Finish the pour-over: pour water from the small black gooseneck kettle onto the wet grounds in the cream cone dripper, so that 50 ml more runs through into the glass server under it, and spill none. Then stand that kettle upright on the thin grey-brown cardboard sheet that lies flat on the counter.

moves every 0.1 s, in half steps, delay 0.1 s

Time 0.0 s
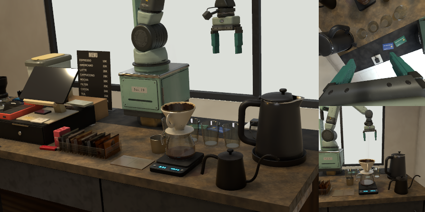C516 R557581688500600491431506572094e504481738

hold
R500502497497498500500
R497502492494496499500
R495506484490492500500
R492510473486486501500
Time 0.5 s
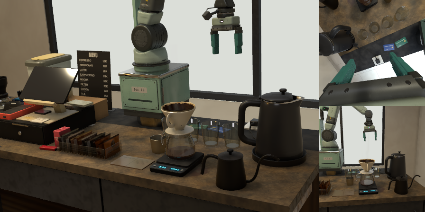C516 R557582687500599489429508570094e504481738

R489516463477480500500
R486516453473478501500
R485516448470476501500
R484518444470474501500
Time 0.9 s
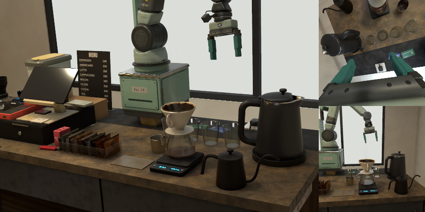C516 R555585679502596473420518558094e504481738

R485516441472472499500
R483516439472472499500
R484516437472470499500
R485516435474470500500
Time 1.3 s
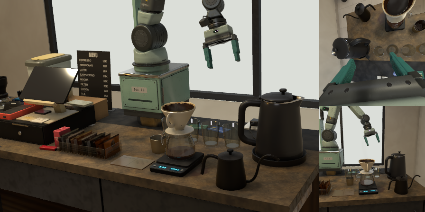C516 R551589665511588453410529533094e505481737

R486514443480474500500
R490512457484480499500
R493508465487484500500
R492510471490486500500
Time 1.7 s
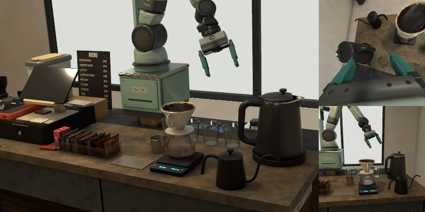C516 R549591656519582446407532516094e509483735

R490510467491486502496e589528530
R490510452486478501500e613546521
R486510433481472502492e608558492
R481514421478466502500e594566457
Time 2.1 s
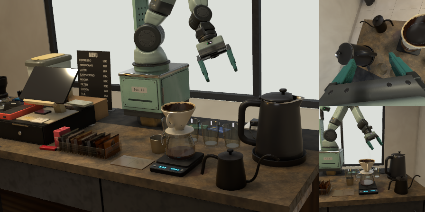C516 R547594648526578443405532501083e526488739

R480518419481464502490e567564430
R481522421485464504500
R479526420486464505488
R478528423489462506500
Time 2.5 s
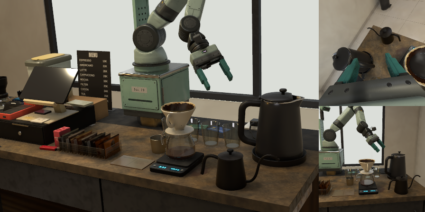C516 R543598630540571442408527470060e541504722

R479530425491462507491
R478534429493462511500
R477538432494462512494
R478538436497464512500e486564420
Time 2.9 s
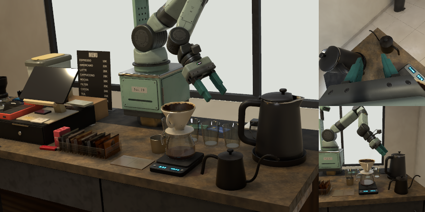C516 R538605615549572451418518445045e540515703

R476542437498464514500
R476544443499466516500
R472546448499466516500
R476548456501466517500
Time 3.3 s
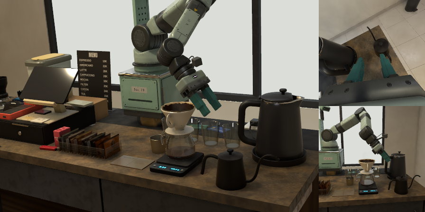C516 R534613604552576462431511428045e537526691

R475550458500466520500
R476550463500468520500
R474550467502470519500
R479546476502474516500
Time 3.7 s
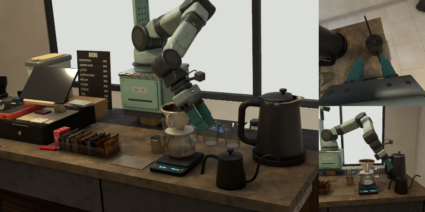C516 R529623596549584475449503414045e531539680

R484538482501480514500
R489524489500488510500
R492516493499492506500
hold
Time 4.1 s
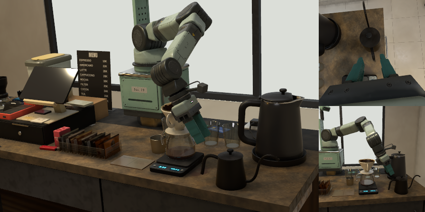C516 R526630592544588482461500408045e527548674

R499502498
R499500498500500500500
R500500500
hold
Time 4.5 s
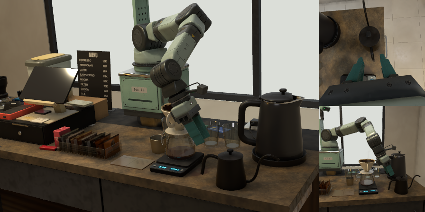C516 R526631592543588482462500408045e527549674

R502508499
R503520498
R508540497
R512556496
R516566495
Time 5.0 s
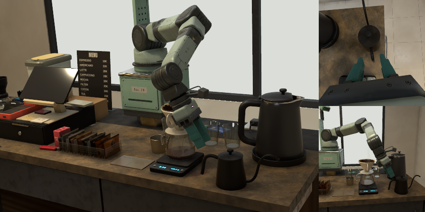C516 R526635592544588482462500408045e527551673

R519564492
R519556492
R518546494
R518538494
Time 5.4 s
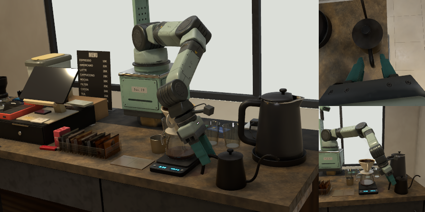C516 R530649590543588482462500407045e526562671

R515528493
R509518495
R506510498
R503506498
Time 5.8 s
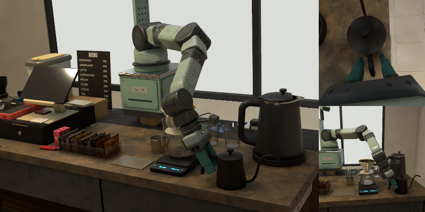C516 R533654589543588482462500408045e525566671

R502502499
hold
R500498500500502500460
R500500500500500500460
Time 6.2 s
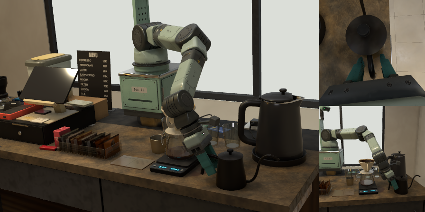C516 R533654589543588482462500408045e526566671

R500500500500500500460
hold
hold
hold
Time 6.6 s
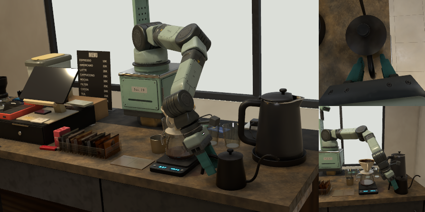C516 R533654589543588482462500408044e526566671

R500500500500500500462
hold
hold
hold
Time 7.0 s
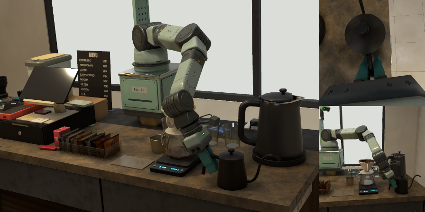C516 R533654589543588482461500408015e525566671

hold
R500494500
R500488500
R502476499e509490505
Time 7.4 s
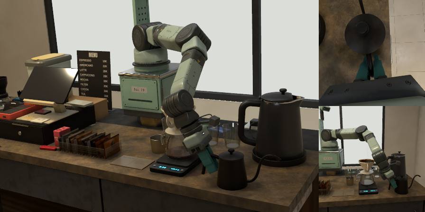C516 R533654589543589482461500408015e526566671

R502466499
R502466499
R500468500
R500478500
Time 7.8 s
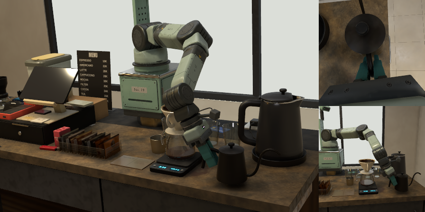C516 R533648589542589482461500408015e527563672

hold
R500496500
R502496499498500497500
hold
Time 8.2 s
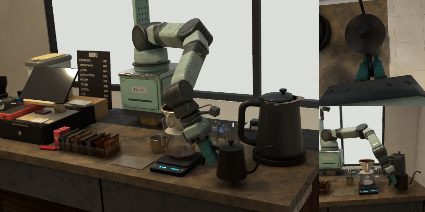C516 R533647589542589482461500408015e527562672

hold
R496488498
R492478499500502497500
R486458498499504496500
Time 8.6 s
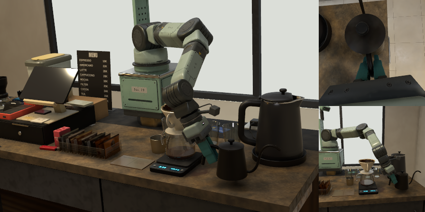C516 R533645589543589482461500408015e527560672

R480442500499504496500
R471422505499506498500
R460410511500508500500
R454400518499510498500
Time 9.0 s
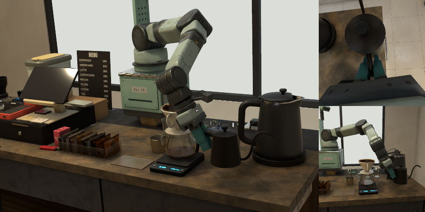C516 R528633590542588480458500409015e527554673

R448402525499510498500
R447404533499508498500
R442408540500508497500e499432528
R438418548500508497500e498436530
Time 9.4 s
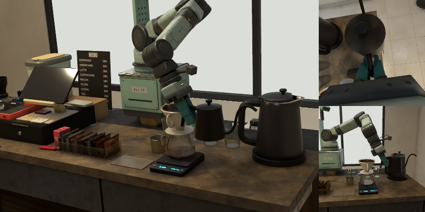C516 R517614596541588477452500412015e527538678

R436420555499510498500e496434534
R437428562499510498500e493432536
R435436566500508497500e490436536
R434444572502508499500e487440535
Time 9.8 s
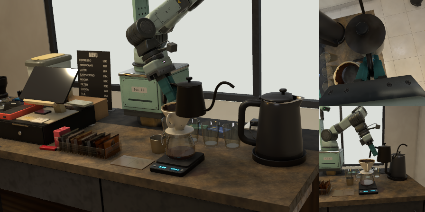C516 R503598609540588474446500416015e526522686

R431450577500508500500e487440538
R434460584500508500500
R435470589500506500500
R436480590501506502500
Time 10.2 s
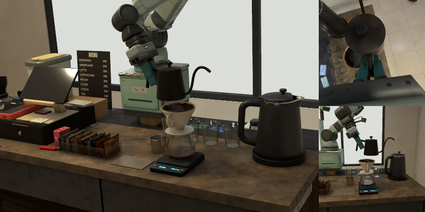C516 R491590624538588473442500419015e524513692

R437490595504508505500e491466530
R441504597508508507500
R445518599509506508500
R451530597509506511500
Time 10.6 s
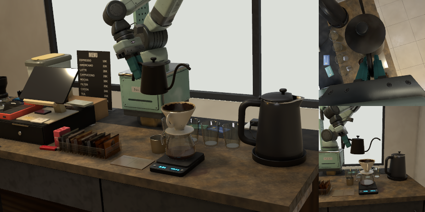C516 R477590645532591475437500422015e522504700

R458540593510504513500e514504505
R465546583513504513500e519514495
R474546568513502513500e517518492
R483542554509502511500e514514492
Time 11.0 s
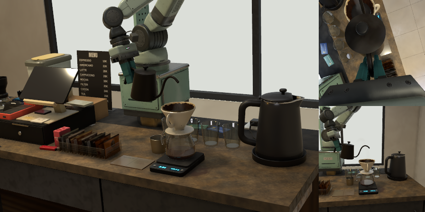C516 R470599662522596482435500424015e525506700

R488534540506502508500e512514493
R492522526504502505500e506510495
R495514516504500502500e503504498
hold
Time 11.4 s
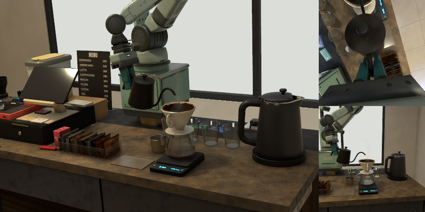C516 R468605669517598486434500425015e527509698

hold
hold
R500490500501500502500
R502482499504500505500
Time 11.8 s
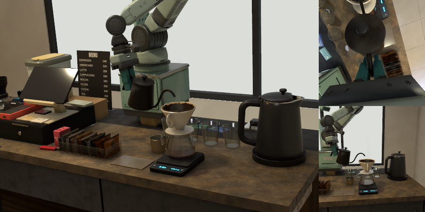C516 R468605669517598486434501425015e527509698

R502474499506500508500
R502470499509500511500
R502472499507500509500
R503476498506500508500
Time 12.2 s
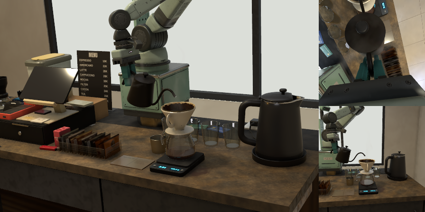C516 R468601669509599492434500425015e532510701

R500484497
R502492499
hold
hold
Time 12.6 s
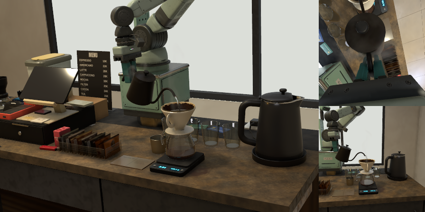C516 R469599668506600495434500425015e534511702

hold
R500496500500500500500
R500494500501500502500
hold
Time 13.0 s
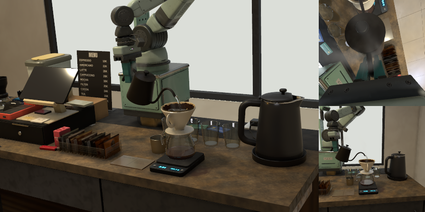C516 R469598669506600495434500425015e535511703

hold
hold
hold
R502494499
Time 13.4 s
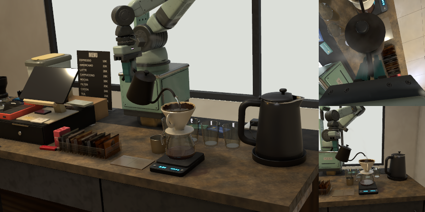C516 R469598668505600496434500425015e535511703

R502494499500500500500
hold
hold
R500496500
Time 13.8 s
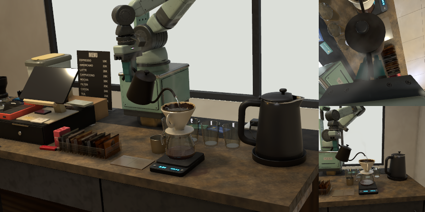C516 R469598668505600496434500425015e536511703

hold
hold
hold
R500494500500500500500
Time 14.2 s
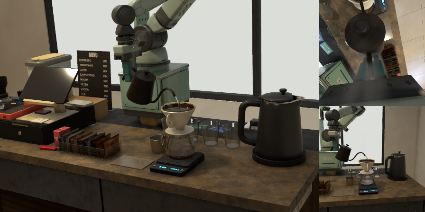C516 R469598668505600496434500425015e536511703

hold
hold
hold
R500500497498502497500
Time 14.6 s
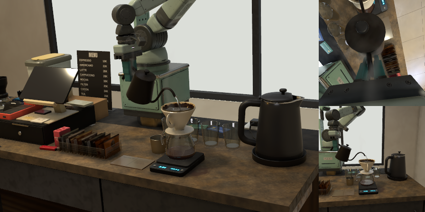C516 R469597668504600496434500425015e536511703

R498502494495502494500
R495506491490504490500
R495510486486508485500
R495514481484510482500
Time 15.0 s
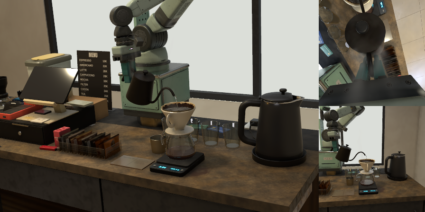C516 R468599667508599492433500426015e533510702

R495516474481512479500e456490476
R497522467478516479500e454496470
R498530458476518478500
R502538450476522478500
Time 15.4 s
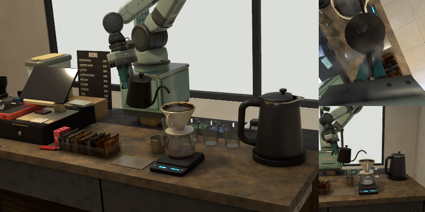C516 R467603661520595478425500433015e525508697

R504546446478524482500
R503564449483530488500
R502582453489534493500e503562449
R499592470495534496500
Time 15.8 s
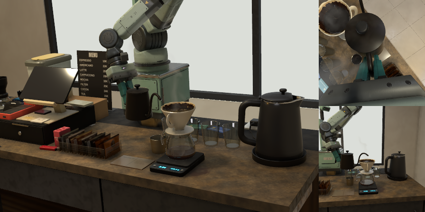C516 R468615651524589461414500449015e518513689

R498596484496532498500
R493592501497526500500
R492584509500520500500e506574462
R491574512500516500500
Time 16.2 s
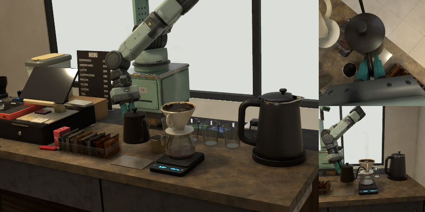C516 R466636648515588456405500469015e520531677

R493566511499512498500
R495554509499508498500
R496546508
R499536506497502500500
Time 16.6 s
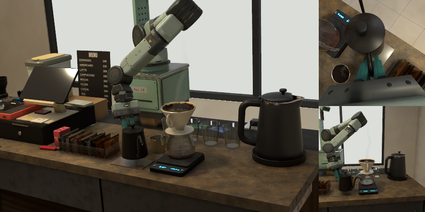C516 R465647650512589455403501475015e519540673

R500528503497502500500
R500516500
R500510500
hold
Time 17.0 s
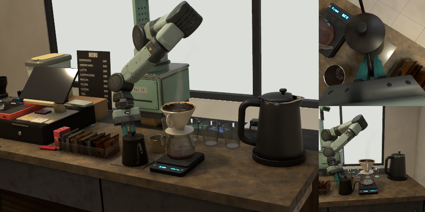C516 R465653650512588455403500476015e519546671

R500500500
hold
hold
R500502500500500500528
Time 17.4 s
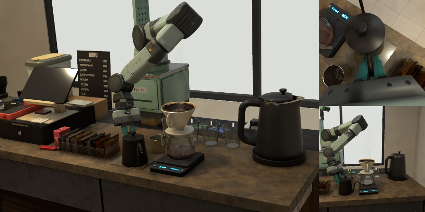C516 R465653650511588454403500476015e519547671

hold
hold
hold
hold
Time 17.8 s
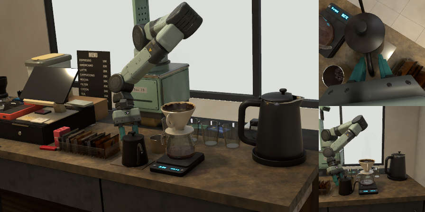C516 R465653650511588454403500476043e519547670

hold
hold
R500492503
R497484510497500500500
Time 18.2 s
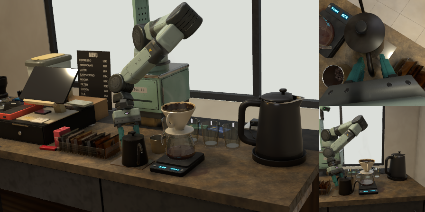C516 R465653650511588454403500476043e519547670

R496464518494498499500
R494446528490494497500
R495422529489488496500
R493404533489482496500
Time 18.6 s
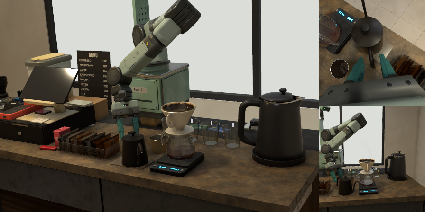C516 R464645655514586450404500473043e517543671

R496398531490476497500
R497400528492472496500e472426527
R499418521495474496500e478442524
R498444514498480497500
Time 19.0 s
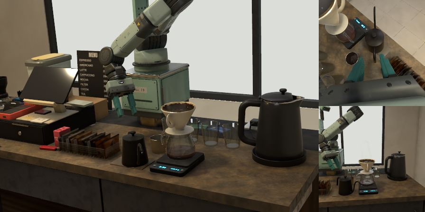C516 R463624660524582448409500458043e512527676

R501472507499490498500
R500490503499496498500
hold
hold
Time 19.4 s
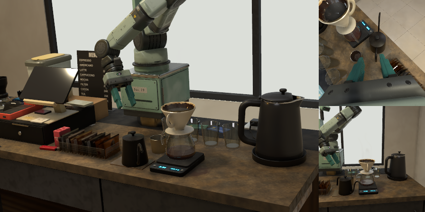C516 R463619662529581449412500452043e510522678

hold
hold
hold
hold
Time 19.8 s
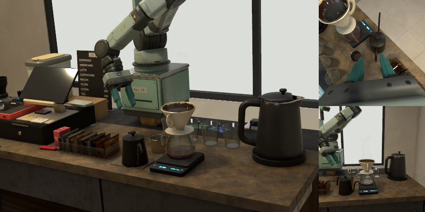C516 R463619662529581449413500452043e510522678

hold
hold
hold
hold
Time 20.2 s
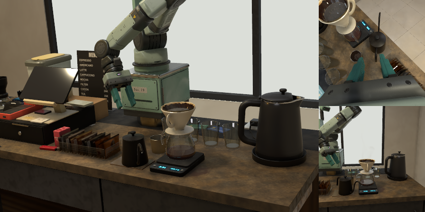C516 R463619662529581449413500452043e510522678

hold
hold
hold
hold
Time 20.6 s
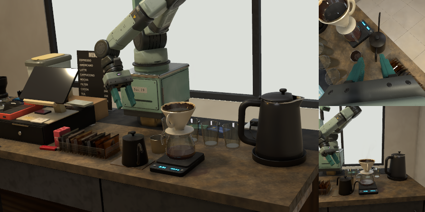C516 R463619662529581449413500452043e510522678

hold
hold
hold
hold
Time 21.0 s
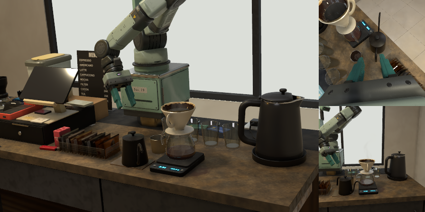C516 R463619662529581449413500452043e510522678

hold
hold
hold
hold
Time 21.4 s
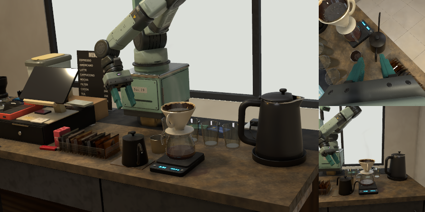C516 R463619662529581449413500452043e510522678

hold
hold
hold
hold
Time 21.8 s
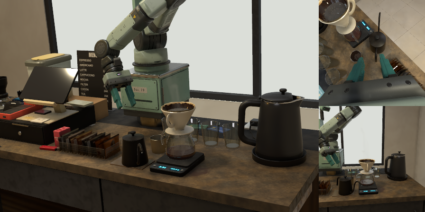C516 R463619662529581449413500452043e510522678

hold
hold
hold
hold
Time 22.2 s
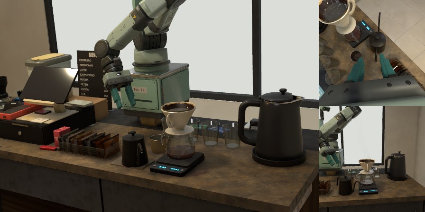C516 R463619662529581449413500452043e510522678

hold
hold
hold
hold
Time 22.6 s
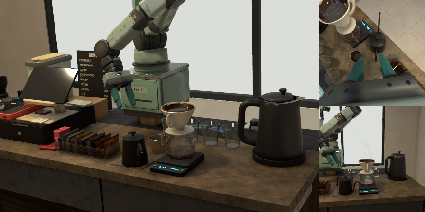C516 R463619662529581449413500452043e510522678

hold
hold
hold
hold
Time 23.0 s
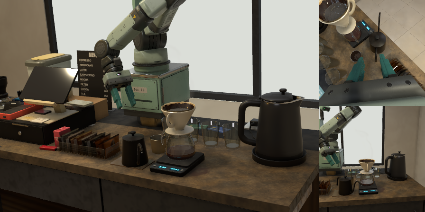C516 R463619662529581449413500452043e510522678

hold
hold
hold
hold
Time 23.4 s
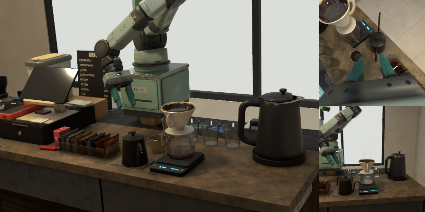C516 R463619662529581449413500452043e510522678

hold
hold
hold
hold
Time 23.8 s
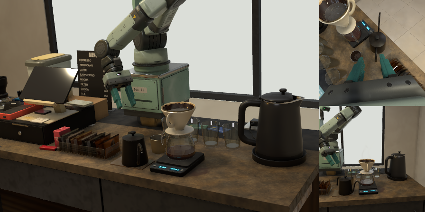C516 R463619662529581449413500452043e510522678

hold
hold
hold
hold
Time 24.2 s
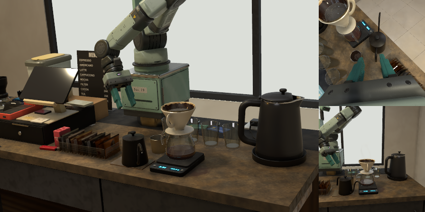C516 R463619662529581449413500452043e510522678

hold
hold
hold
hold
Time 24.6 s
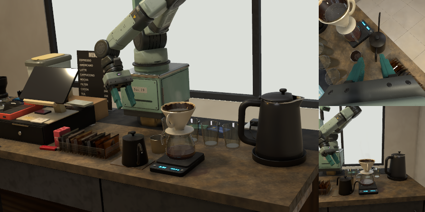C516 R463619662529581449413500452043e510522678

hold
hold
hold
hold
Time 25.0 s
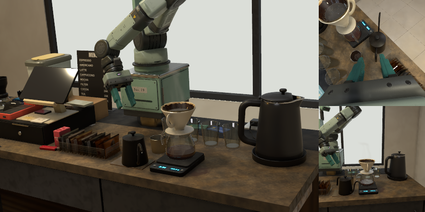C516 R463619662529581449413500452043e510522678

hold
hold
hold
hold
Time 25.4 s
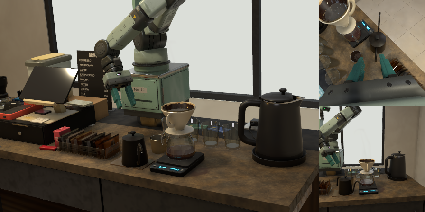C516 R463619662529581449413500452043e510522678

hold
hold
hold
hold
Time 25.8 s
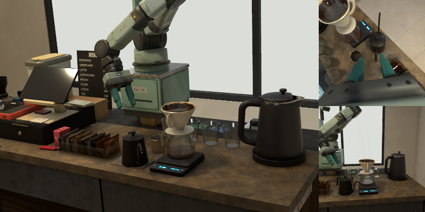C516 R463619662529581449413500452043e510522678

hold
hold
hold
hold
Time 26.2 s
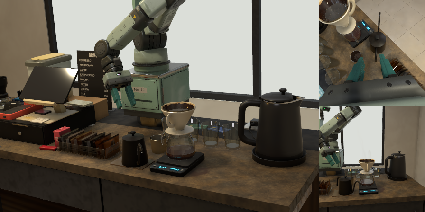C516 R463619662529581449413500452043e510522678

hold
hold
hold
hold
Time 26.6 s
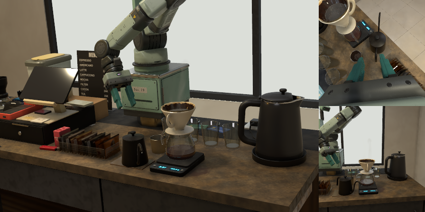C516 R463619662529581449413500452043e510522678

hold
hold
hold
hold
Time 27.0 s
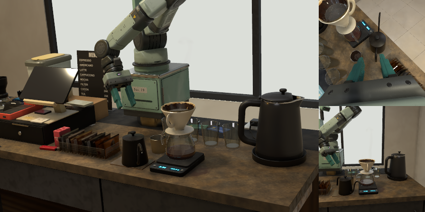C516 R463619662529581449413500452043e510522678

hold
hold
hold
hold
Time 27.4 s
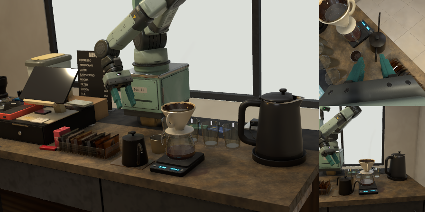C516 R463619662529581449413500452043e510522678

hold
hold
hold
hold
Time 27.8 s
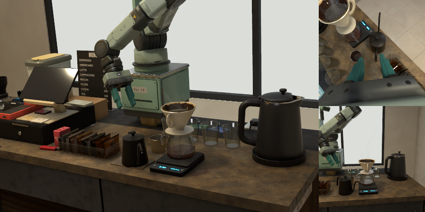C516 R463619662529581449413500452043e510522678

hold
hold
hold
hold
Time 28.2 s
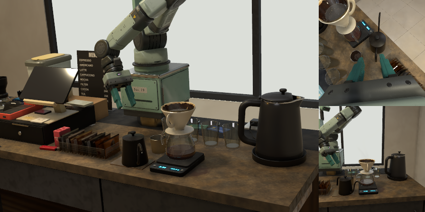C516 R463619662529581449413500452043e510522678

hold
hold
hold
hold
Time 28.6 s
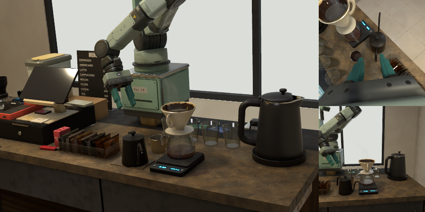C516 R463619662529581449413500452043e510522678

hold
hold
hold
hold
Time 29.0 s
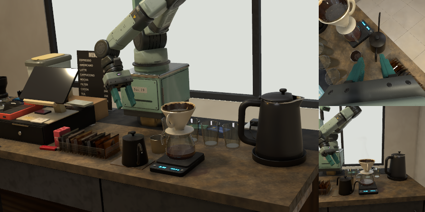C516 R463619662529581449413500452043e510522678

hold
hold
hold
hold
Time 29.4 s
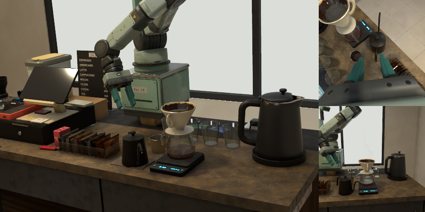C516 R463619662529581449413500452043e510522678

hold
hold
hold
hold
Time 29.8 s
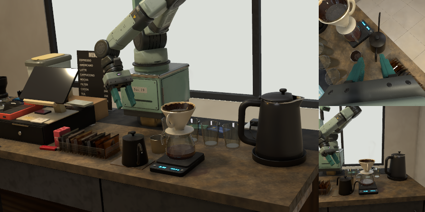C516 R463619662529581449413500452043e510522678

hold
hold
hold
hold
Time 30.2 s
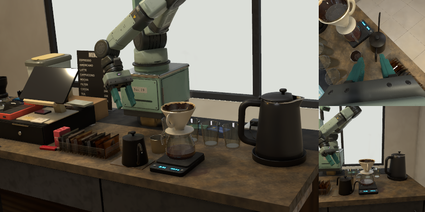C516 R463619662529581449413500452043e510522678

hold
hold
hold
hold
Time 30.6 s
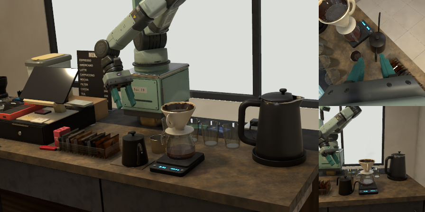C516 R463619662529581449413500452043e510522678

hold
hold
hold
hold
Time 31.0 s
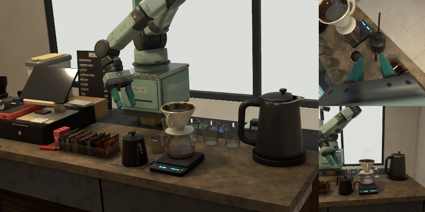C516 R463619662529581449413500452043e510522678

hold
hold
hold
hold
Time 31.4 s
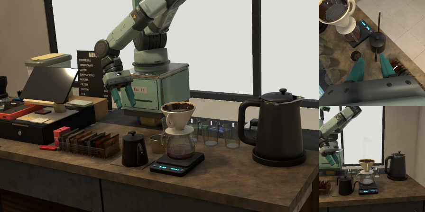C516 R463619662529581449413500452043e510522678

hold
hold
hold
hold
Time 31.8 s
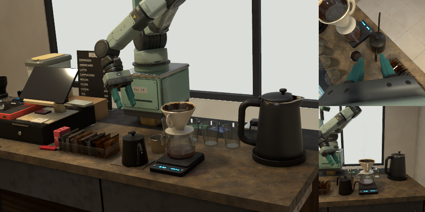C516 R463619662529581449413500452043e510522678

hold
hold
hold
hold
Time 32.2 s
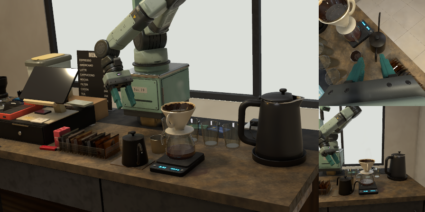C516 R463619662529581449413500452043e510522678

hold
hold
hold
hold
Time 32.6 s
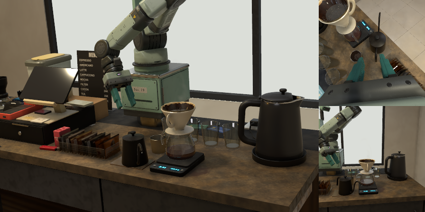C516 R463619662529581449413500452043e510522678

hold
hold
hold
hold
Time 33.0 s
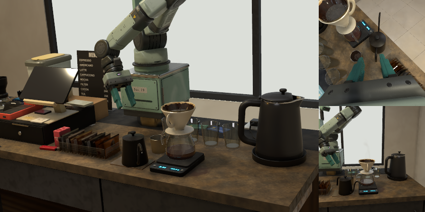C516 R463619662529581449413500452043e510522678

hold
hold
hold
hold
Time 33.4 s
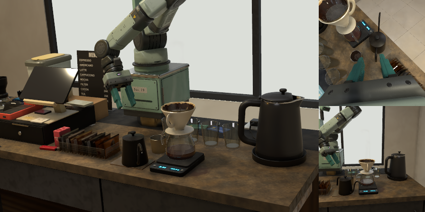C516 R463619662529581449413500452043e510522678

hold
hold
hold
hold
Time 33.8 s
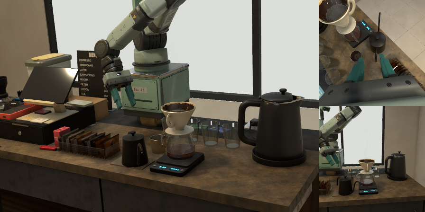C516 R463619662529581449413500452043e510522678

hold
hold
hold
hold
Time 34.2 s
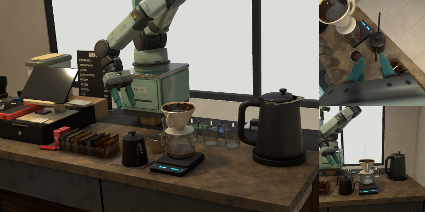C516 R463619662529581449413500452043e510522678

hold
hold
hold
hold
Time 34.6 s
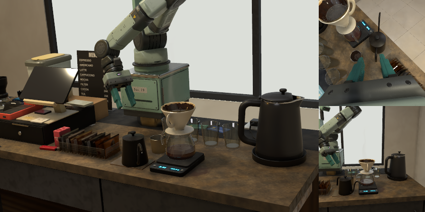C516 R463619662529581449413500452043e510522678

hold
hold
hold
hold
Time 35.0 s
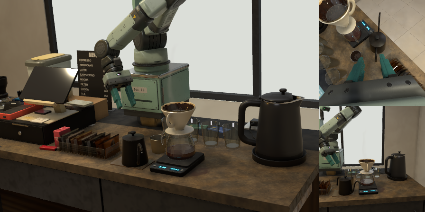C516 R463619662529581449413500452043e510522678

done
